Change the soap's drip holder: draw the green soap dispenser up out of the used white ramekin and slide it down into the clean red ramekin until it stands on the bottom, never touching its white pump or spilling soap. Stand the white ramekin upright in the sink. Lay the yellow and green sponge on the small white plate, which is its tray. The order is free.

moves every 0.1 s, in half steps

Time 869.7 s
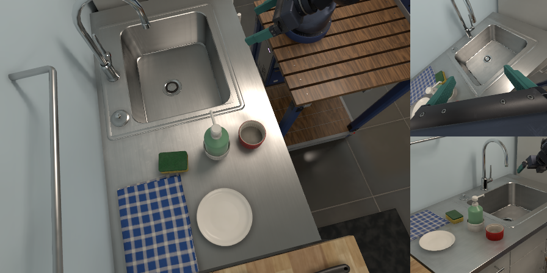C569 R522638380425565513526511596110e599540478

R500500500500500500490
R500504490
R499512477502502501500
R498526454504504505500
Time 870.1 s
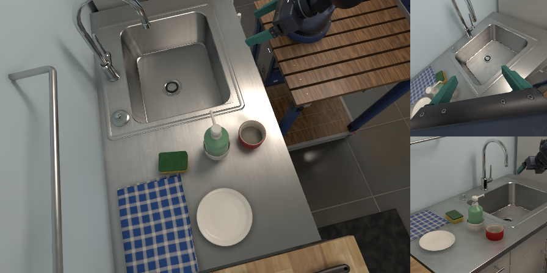C569 R522639378425565514526510596100e599540476

R498540434507506507500
R497554414507508510500
R498560403509508511500
R498564396509508511500
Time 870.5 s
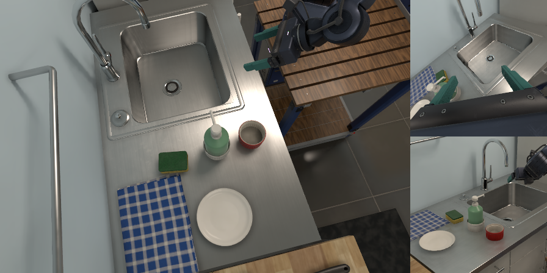C569 R522648363422559520530507595100e591540454

R497564394509508511500
R495566393509508511500
R495566393509508511500
R498564393508508513500
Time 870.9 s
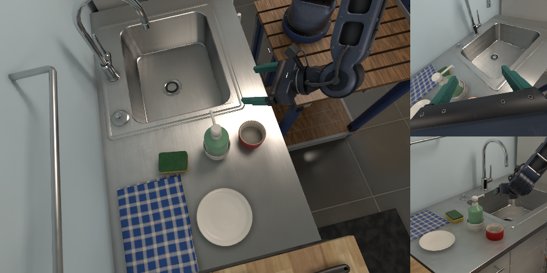C569 R521660345419552527535504594100e582546426

R498564393508510513500
R498564393508510513500e478568352
R497564394509508511500
R497564394509508511500
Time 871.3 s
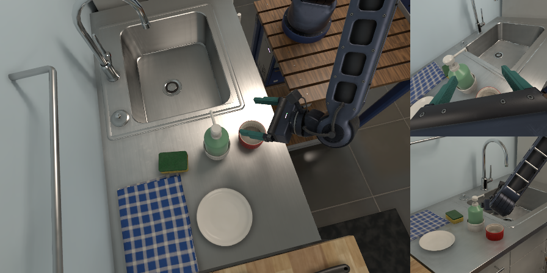C569 R521671326418545535540502592100e577557399

R497564394509508511500
R491564403509508511500
R482562418507506510500
R468554448506504509500
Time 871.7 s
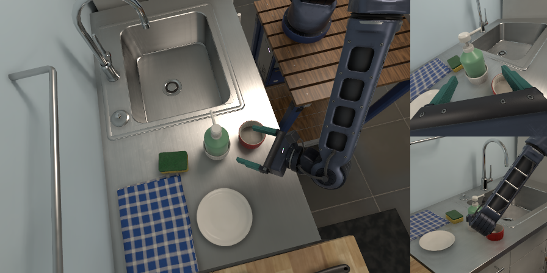C569 R519682310417537541544500590100e575572378

R463538479
R470522501
R484508506500500500500
hold
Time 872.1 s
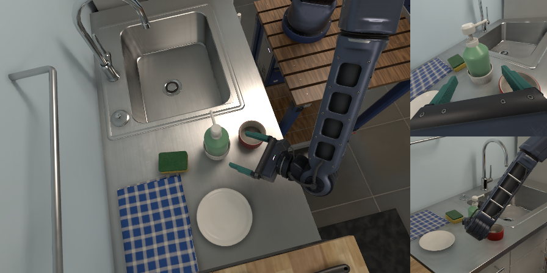C569 R514686309417536542545500589100e573577373

hold
R497500500500500500479
R487506508
R474512513
R455520522
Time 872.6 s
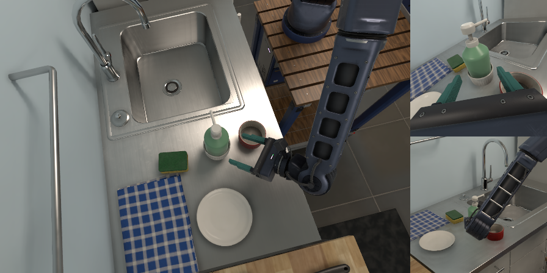C569 R512687310417536542545500589079e572577373

R443524528
R438528532
R440526529
R447524526
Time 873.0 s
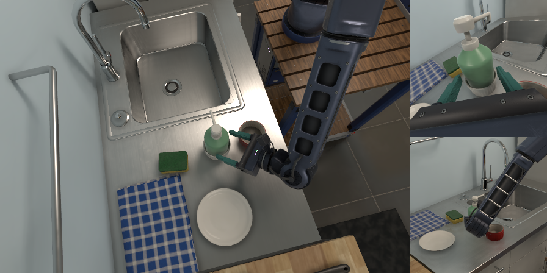C569 R502691315417536542545500589079e567578373

R457520523
R462516519
R466516517
R476516513
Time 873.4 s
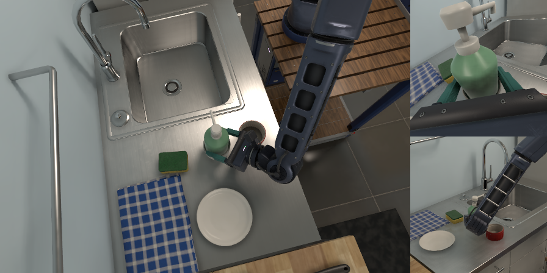C569 R495695318417536542545500589079e564579373

R487516508
R496510502
hold
hold
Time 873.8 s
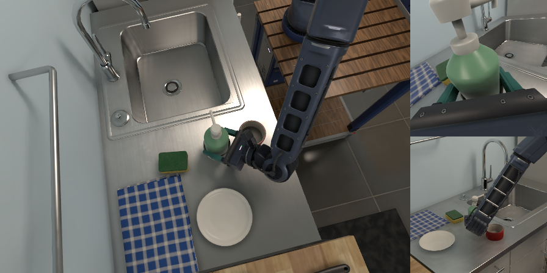C569 R493696319416535542545500589079e563580373

R500504500498500499460
R500504500498500499460
R500504500498500499460
R500504500498500499490
R500504500498500496490
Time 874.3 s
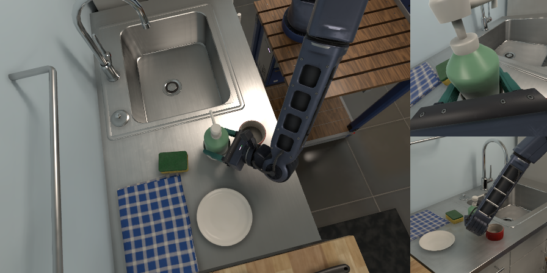C569 R493696319416535542545500589075e563580373

R500506500496500492490
R500506500494500488500
R500506500493500485500
R500502500494500488500
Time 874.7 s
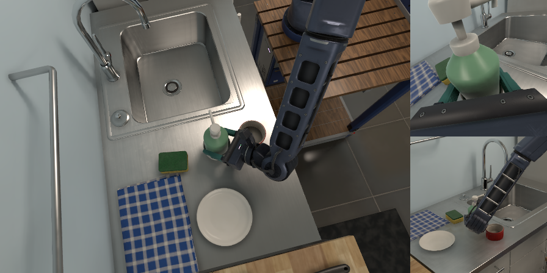C569 R493696319418540541545500589075e562579374

R500498500
R500488500
R500478500
R500460500500500503500
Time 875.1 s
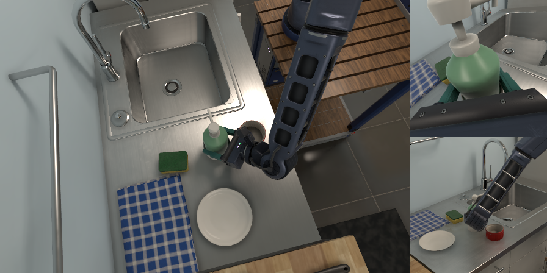C569 R493695319419543541545500589075e562577377

R503446500503500507500
R503440500504500508500
R503444500503500507500
R501460498504500505500
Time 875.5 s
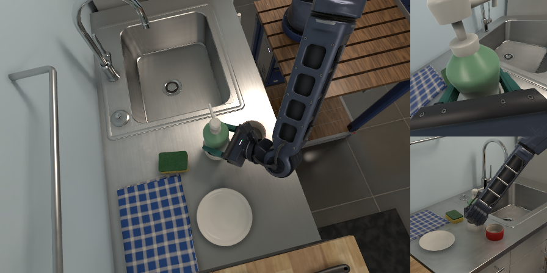C569 R493686319418540541545500589075e564573380

R501478498
hold
hold
hold
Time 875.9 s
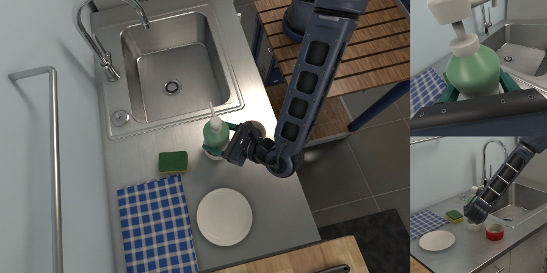C569 R493684319418538542545500589075e565573380

R515496506500496500500
R535496510500490500500
R563492518500480500500
R584494523500472500500
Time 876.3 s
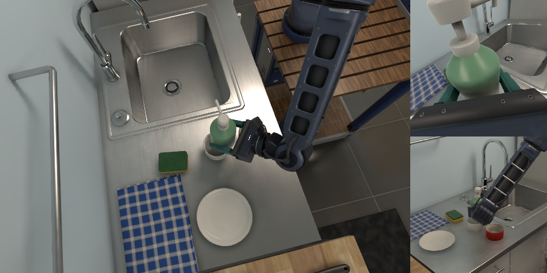C569 R500683321415538535538500592075e567570383

R602492529500466500500
R608494531500466500500
R595500529500470500500
R578510521501476498500
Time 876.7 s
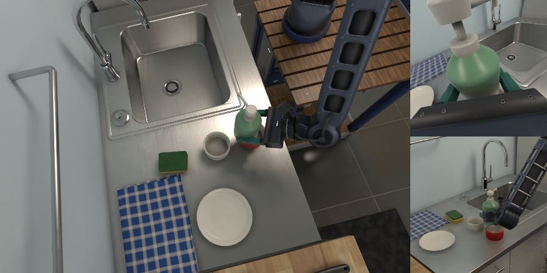C569 R517683326409538517519500598075e576562392

R550522513501484498500
R527528507
R508524503
hold
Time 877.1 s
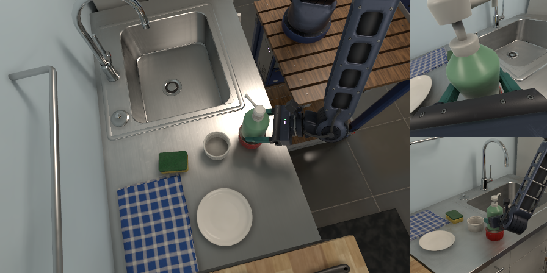C569 R522687327409539513514499599075e578562392

hold
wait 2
R500502500
R500506500
R500510500
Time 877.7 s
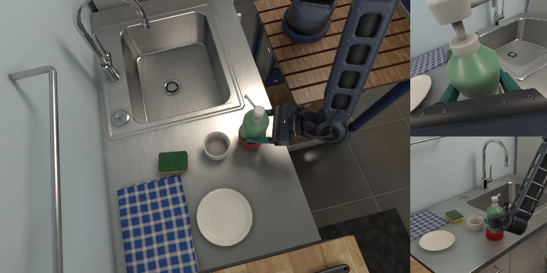C569 R522688327409539513514499599075e578562391

R500512500
R500512500
R500512500
R500512500
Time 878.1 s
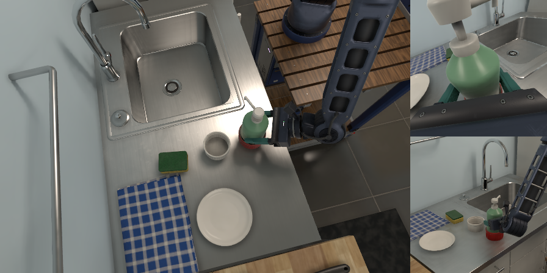C569 R522691327409539513514499599075e577563389

R500512500
R500512500
R500510500
R500510500
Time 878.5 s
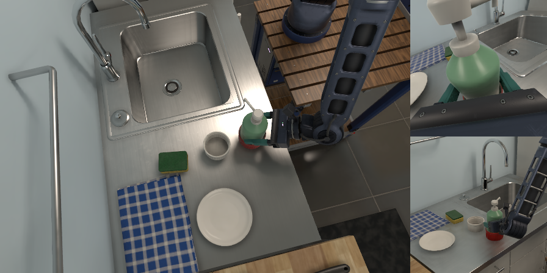C569 R522693327409539513514499599075e577565387

R502510501
R502512501
R501512498
R501512498
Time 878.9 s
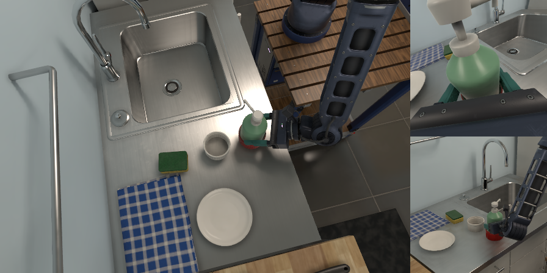C569 R522696327409539513514499599075e577566386

R501512498
R500512500
R500498500
hold
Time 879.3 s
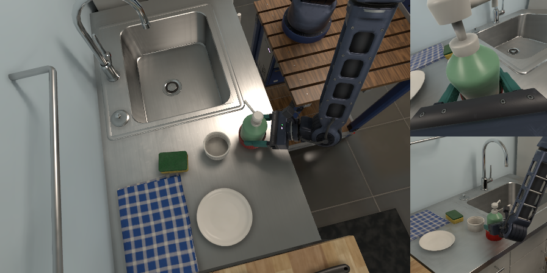C569 R522696327408538513514500599075e577567384

hold
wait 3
R500500500500500500510
R500500500500500500504
hold
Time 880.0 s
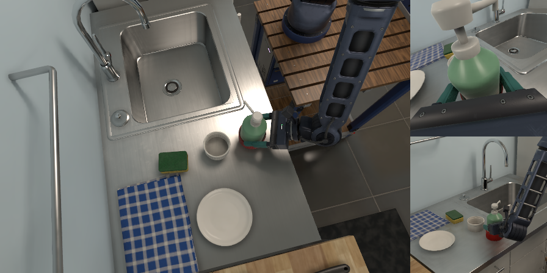C569 R522696327409539513514500599085e576567385

hold
hold
hold
hold
R500496500
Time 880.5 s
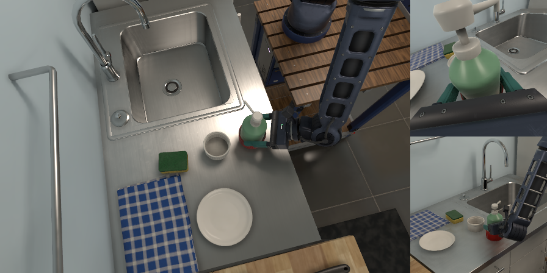C569 R522696327409539513514500599079e576567385

R500490500
R500486500
R500484500
R500488500
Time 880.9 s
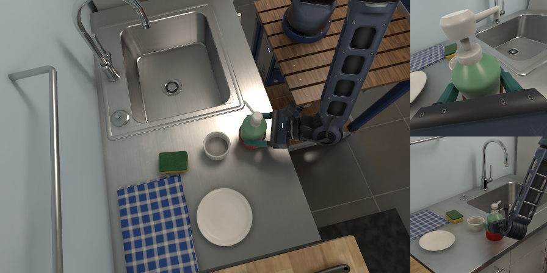C569 R522694327409539513514500599079e577565386

hold
hold
R500500500502500501460
R500500500502500501460
R500500500500500500460
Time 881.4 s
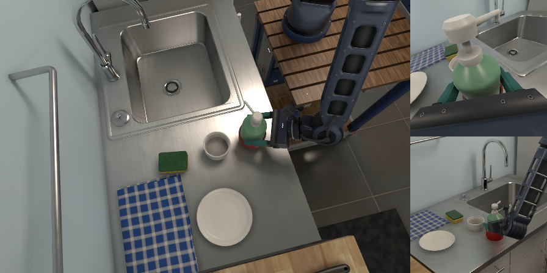C569 R522694327409538513514499599079e577565387

hold
R500500500500500500490
R500502500500500500490
R500504500500500500490
R500506500
R500508500
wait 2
R500504500500500500525
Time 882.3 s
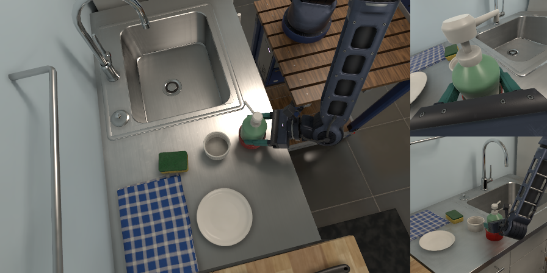C569 R522694327408538513514499599075e577565386

R503500500
R516488499
R535480496
R561472490
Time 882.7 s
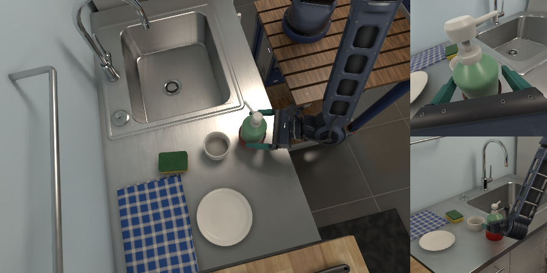C569 R524693327408538513514499599100e578565387

R579464482501498498492
R584454464500496493500
R580446446500496486500
R569438427501494478500
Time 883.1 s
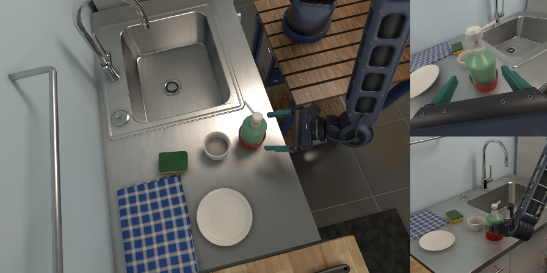C569 R538686322410541512512498599091e583562391

R557432413501490471500
R531426409500488466500
R499424411500488466500
R457426430499490470500
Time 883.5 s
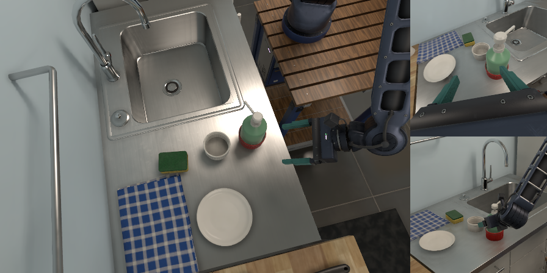C569 R545673307418557507506496600092e582558397

R421434449499492474500
R394442469498494479500
R382452482497496483500
R377462493498496486500
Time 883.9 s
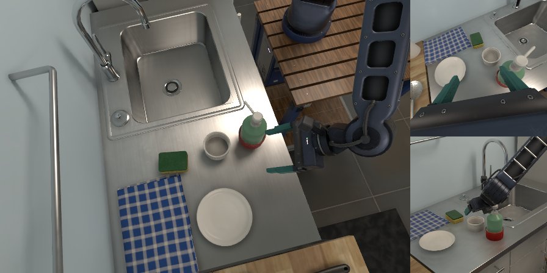C569 R529663299427568504501496600092e575556403

R374470498499496487500
R371480502499496487500
R372492504498496486500
R372510507497496483500
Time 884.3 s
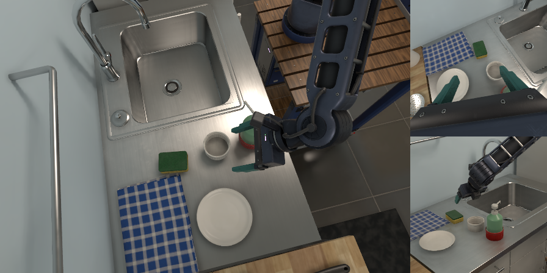C569 R507659299433574502499496600092e566555406

R378530509498496482500
R387556510497494480500
R399576514498494479500
R408590515498494479500
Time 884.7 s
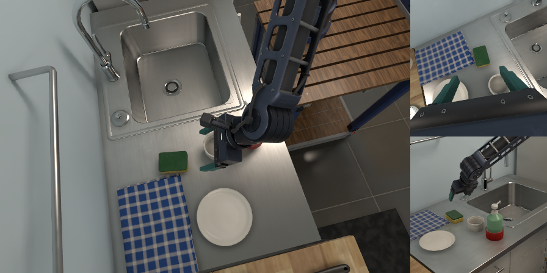C569 R487667301442581499496498600092e555559406

R418598515498494479500
R426598514498494482500
R436592511499494484500
R451576507
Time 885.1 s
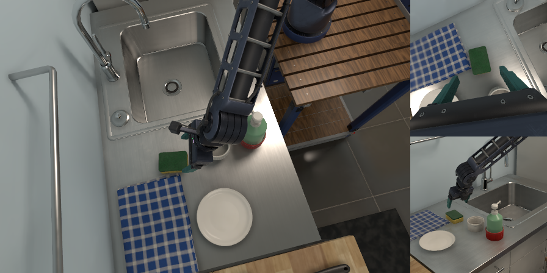C569 R473684303452588497492499600092e542566403

R466556503
R481530499498500499500
hold
R498502499
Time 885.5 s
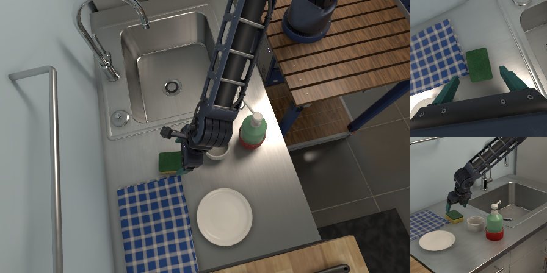C569 R469691303454589496492500600092e537569401

hold
hold
R493514500
R484530501
R474550501
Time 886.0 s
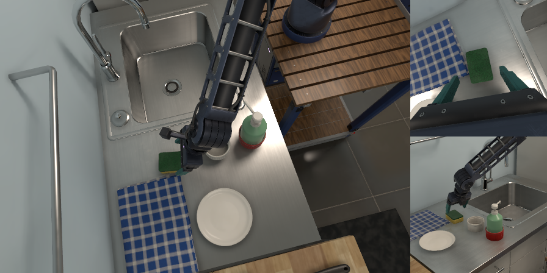C569 R468693303454589496492500600092e536570400

R470560501500502500500
R473558500
R478546499
R483536500
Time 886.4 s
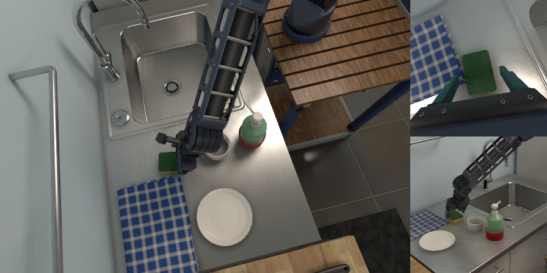C569 R463703303454589497492500600092e532575396

R484528501
R488520499
hold
R498502499
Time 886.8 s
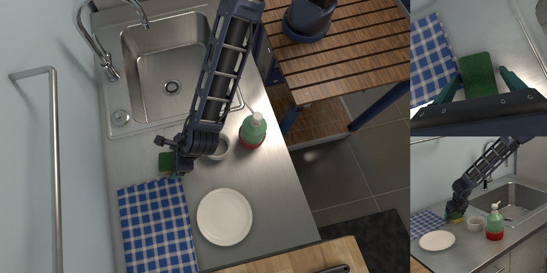C569 R461707303454589497492500600092e531578394

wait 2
R500498500500500500460
R500500500500500500460
R500500500500500500460
hold
R500498500500500500461
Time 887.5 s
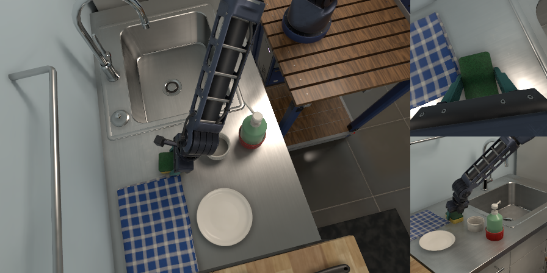C569 R461707303454589497492500600058e531578394

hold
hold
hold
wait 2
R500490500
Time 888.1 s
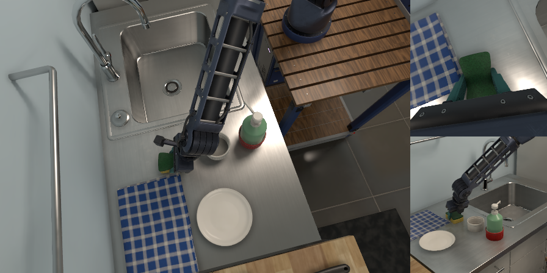C569 R461707303454589497492500600052e531577394

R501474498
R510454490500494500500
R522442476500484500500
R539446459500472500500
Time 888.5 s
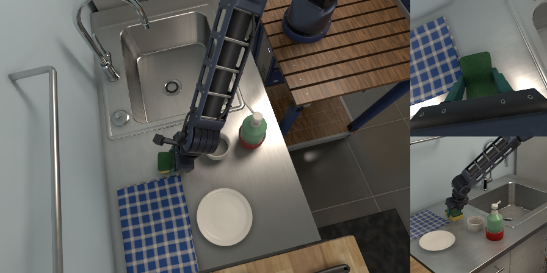C569 R462701301454589495489500599059e532575397

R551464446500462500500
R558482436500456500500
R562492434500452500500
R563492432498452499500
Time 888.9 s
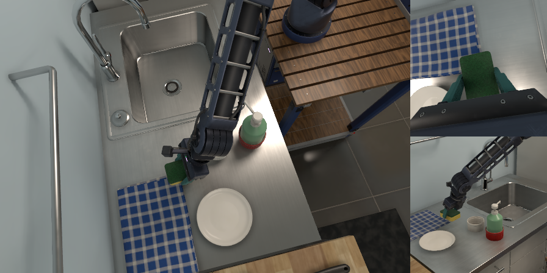C569 R472696291456589484465500594064e533573398

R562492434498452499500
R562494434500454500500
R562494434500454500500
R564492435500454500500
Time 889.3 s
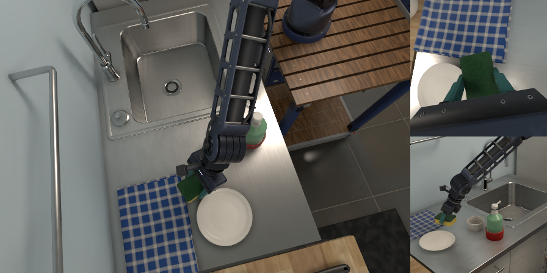C569 R483695280463589473440499580052e531575398

R562492436498452499500
R565492436498452499500
R565494436498452499500
R562498436500454500500
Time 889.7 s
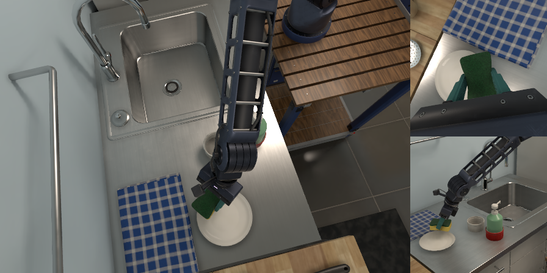C569 R494693268472589463420500560051e526578397

R559512441500458500500
R545526454500468500500
R527538473498480499500
R514536488
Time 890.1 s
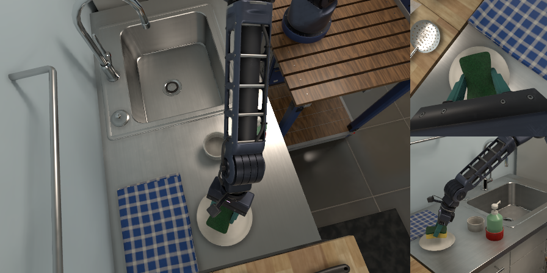C569 R502696260480589459409500542051e521584394

R504524498
hold
hold
R500500500
hold
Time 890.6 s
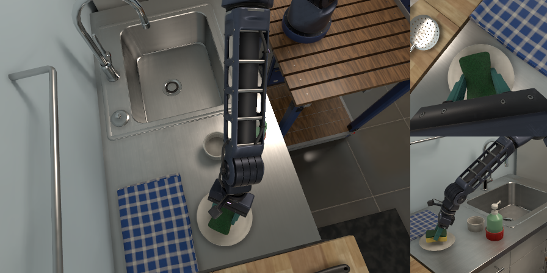C569 R503700260482589457408500540051e521585393

R500506500
R500516500
R501526498500500500533
R501530498
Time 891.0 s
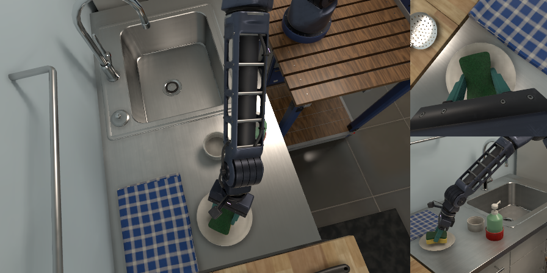C569 R503703259482589458409500540051e521586392

R501526498
hold
hold
hold
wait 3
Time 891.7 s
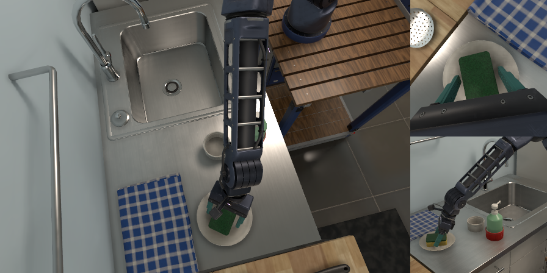C569 R503705259482589457409500540084e520587391

R502482504
R503464510500500500525
R504440522503502500500
R502430538504502498500
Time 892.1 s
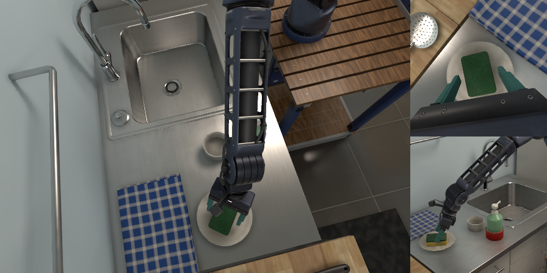C569 R504699262481589458409500541094e521585393

R500432569508504496500
R495448600512508494500
R494458619516510492500
R492466629519510491500e511444584
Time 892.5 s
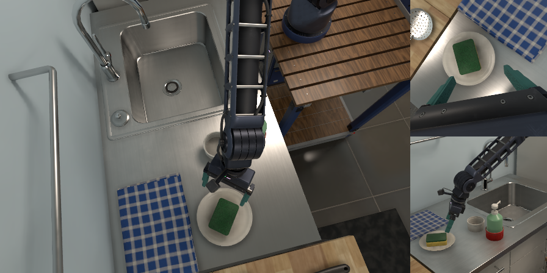C569 R503689278483592465411500545109e522575406

R492468632520510490500
R492468632520510490500
R492468632520510490500
R492470632520510490500
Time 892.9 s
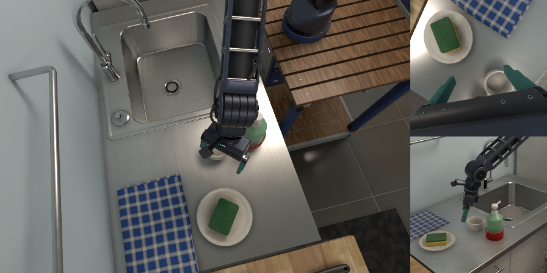C569 R501684301486596476414500550109e525566421

R492482625517510490500
R491498609516510492500
R491520572512506494500
R493532534
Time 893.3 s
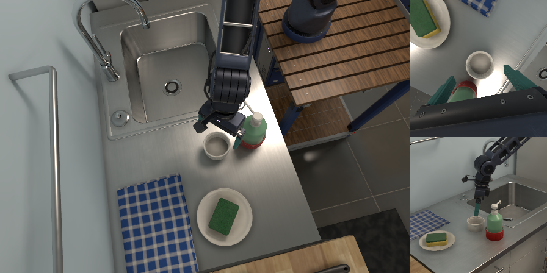C569 R500684318490598485416500554109e527561432

R496530509
hold
hold
hold
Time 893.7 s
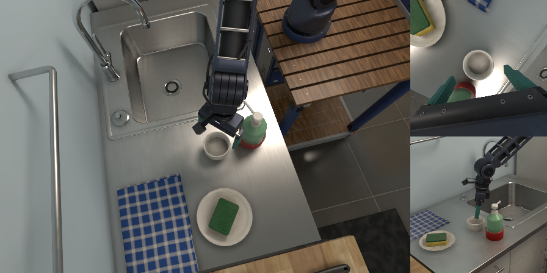C569 R499687319490598486416500554109e525562431

R500516497500502500500
R497536493
R495558489
R494568488
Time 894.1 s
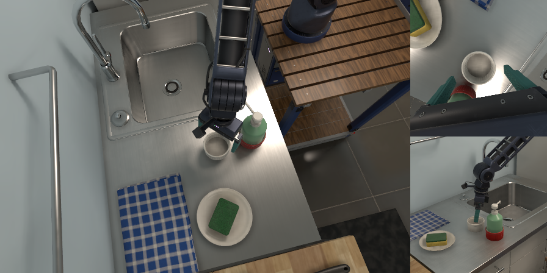C569 R499694317490599486417500555109e523564429

R493566490
R494556491
R495544494
R496534495
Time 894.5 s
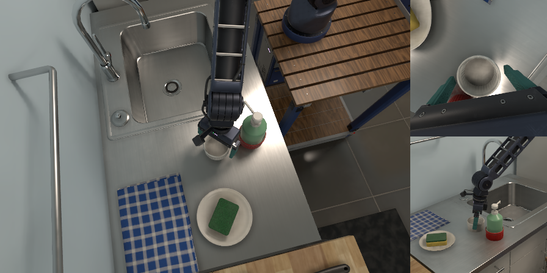C569 R498703316490599486416500555109e519569423

R500522497
hold
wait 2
R500500500500500500460
R500500500500500500460
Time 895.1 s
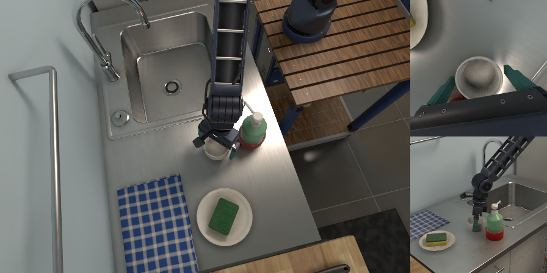C569 R498705316490598486417500555109e518570422

R500500500500500500460
hold
R500498500500500500460
R500498500500500500490
R499496502500500500490
R499482502500500500490
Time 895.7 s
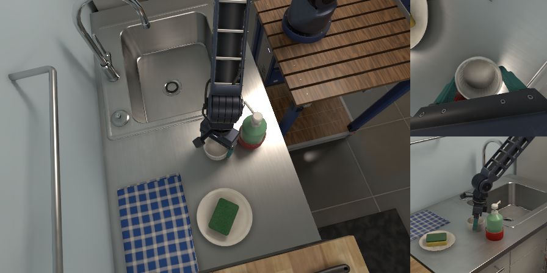C569 R498705316490598486416500555088e518570422

R495464507500502500500
R487454525500508500500
R476454551498514499500
R462470584498520499500
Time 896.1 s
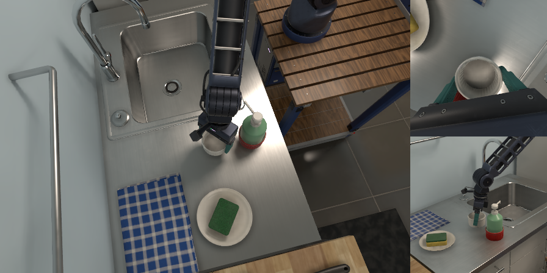C569 R496699319490598486419500558088e521567427

R453482607500526500500
R451488620500528500500
R452482626501528498500e543458567
R454472627501526498500e551458570
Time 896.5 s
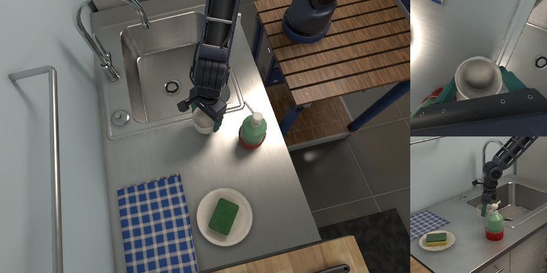C569 R487696339488598487429501570088e526560439

R456466623502524501500e552460569
R456476623502524501500e545466564
R457498619500524500500e533476553
R456536606500524500500
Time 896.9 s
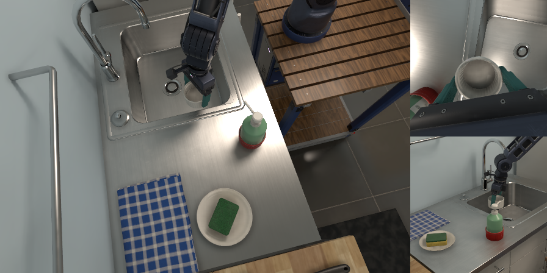C569 R479692361486598489440500580088e534554451

R458570590500522500500
R464600570501520498500
R469614554500518500500
R474622540500516500500
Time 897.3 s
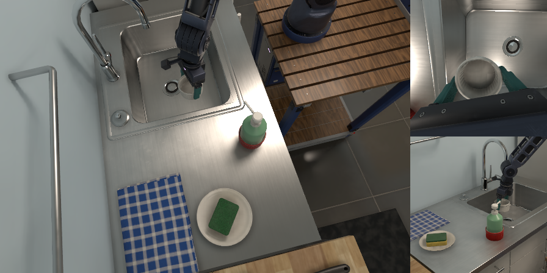C569 R472707374486599491451501587088e527557451

R476624534502516501500
R479622529500514500500
R484614523500510500500
R488604516500508500500
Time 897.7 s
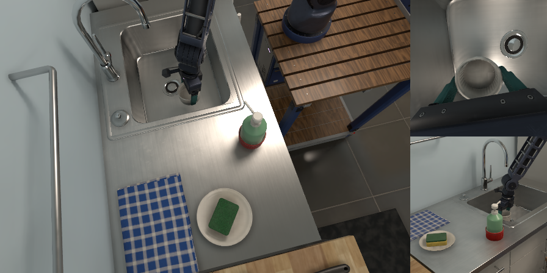C569 R468729380485599492458501591088e515566442

R492592511
R495574507
R499556504
R500532500
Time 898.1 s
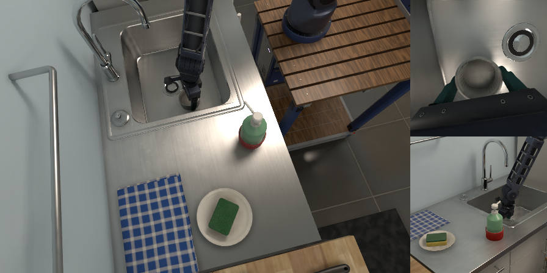C569 R467743381485599493460501592088e509574432

hold
R500502500
hold
hold
R500502500
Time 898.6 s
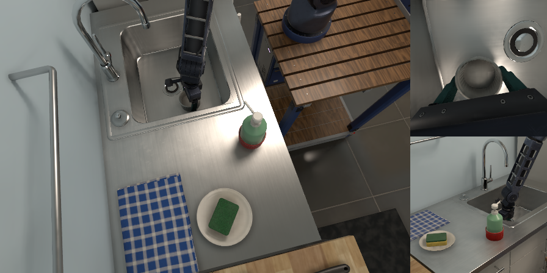C569 R467745381485599493460501592088e509575430

R501506498
R501510498
R500512500
R499512502
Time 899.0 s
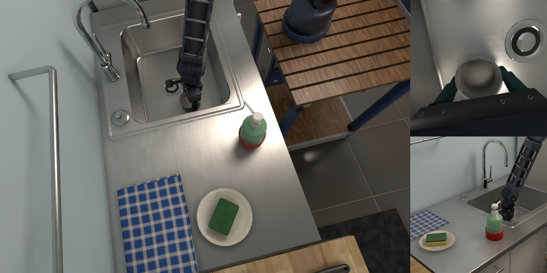C569 R467747381485599493460501592088e508576429

R500512500
R500512500
R500498500
hold
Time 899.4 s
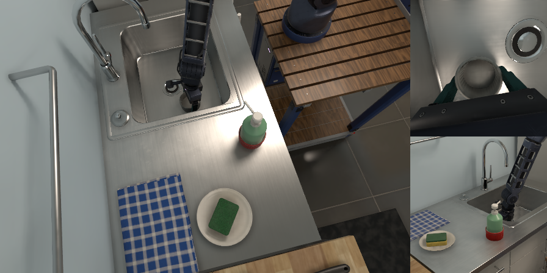C569 R467748381484599493460500592088e508576427

hold
hold
R501498498
hold
R501500498500500500522
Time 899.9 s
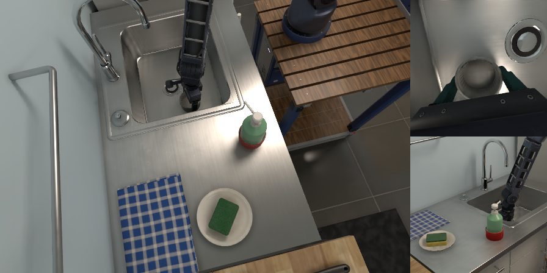C569 R467748381485599493460501592088e508576428

hold
hold
hold
R500494500
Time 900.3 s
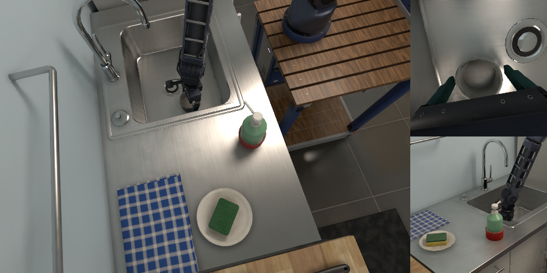C569 R467748381485599493460501592110e508576428

R502478501
R503456502
R505430503
R505408503
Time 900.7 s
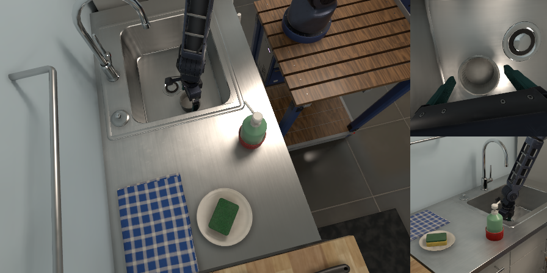C569 R468742381485599493460501592110e510573433

R505390503
R503378502
R504370501
R504366501
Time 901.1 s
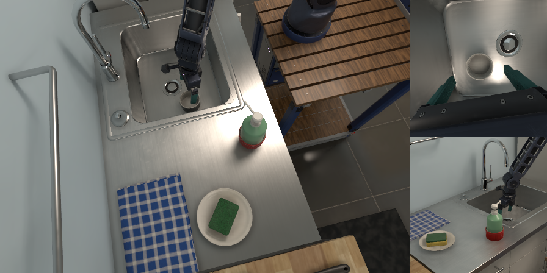C569 R469721382484599493460500592110e520562447

R504364501500500500500e587444557
R503366502
R504374501
R502388501
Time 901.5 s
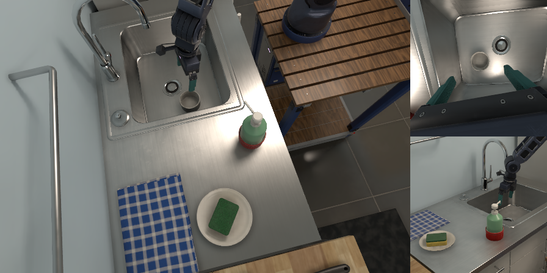C569 R469698382484598493460500592110e535553457

R503412500
R502438501
R503466500
R500486500
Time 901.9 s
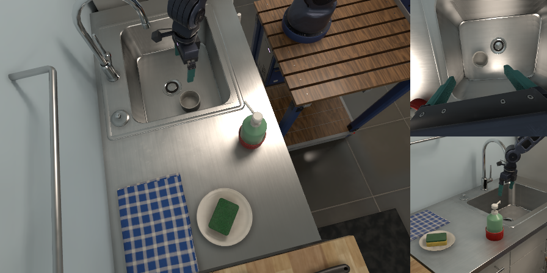C569 R470685382484599493461500592110e543549460

hold
hold
hold
hold
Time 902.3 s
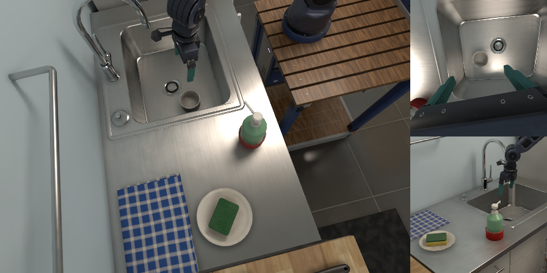C569 R470685382485599493460500592110e544549460

hold
hold
hold
hold
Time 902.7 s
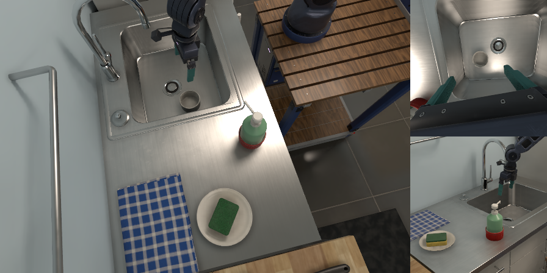C569 R470685382485599493460500592110e543549460

done
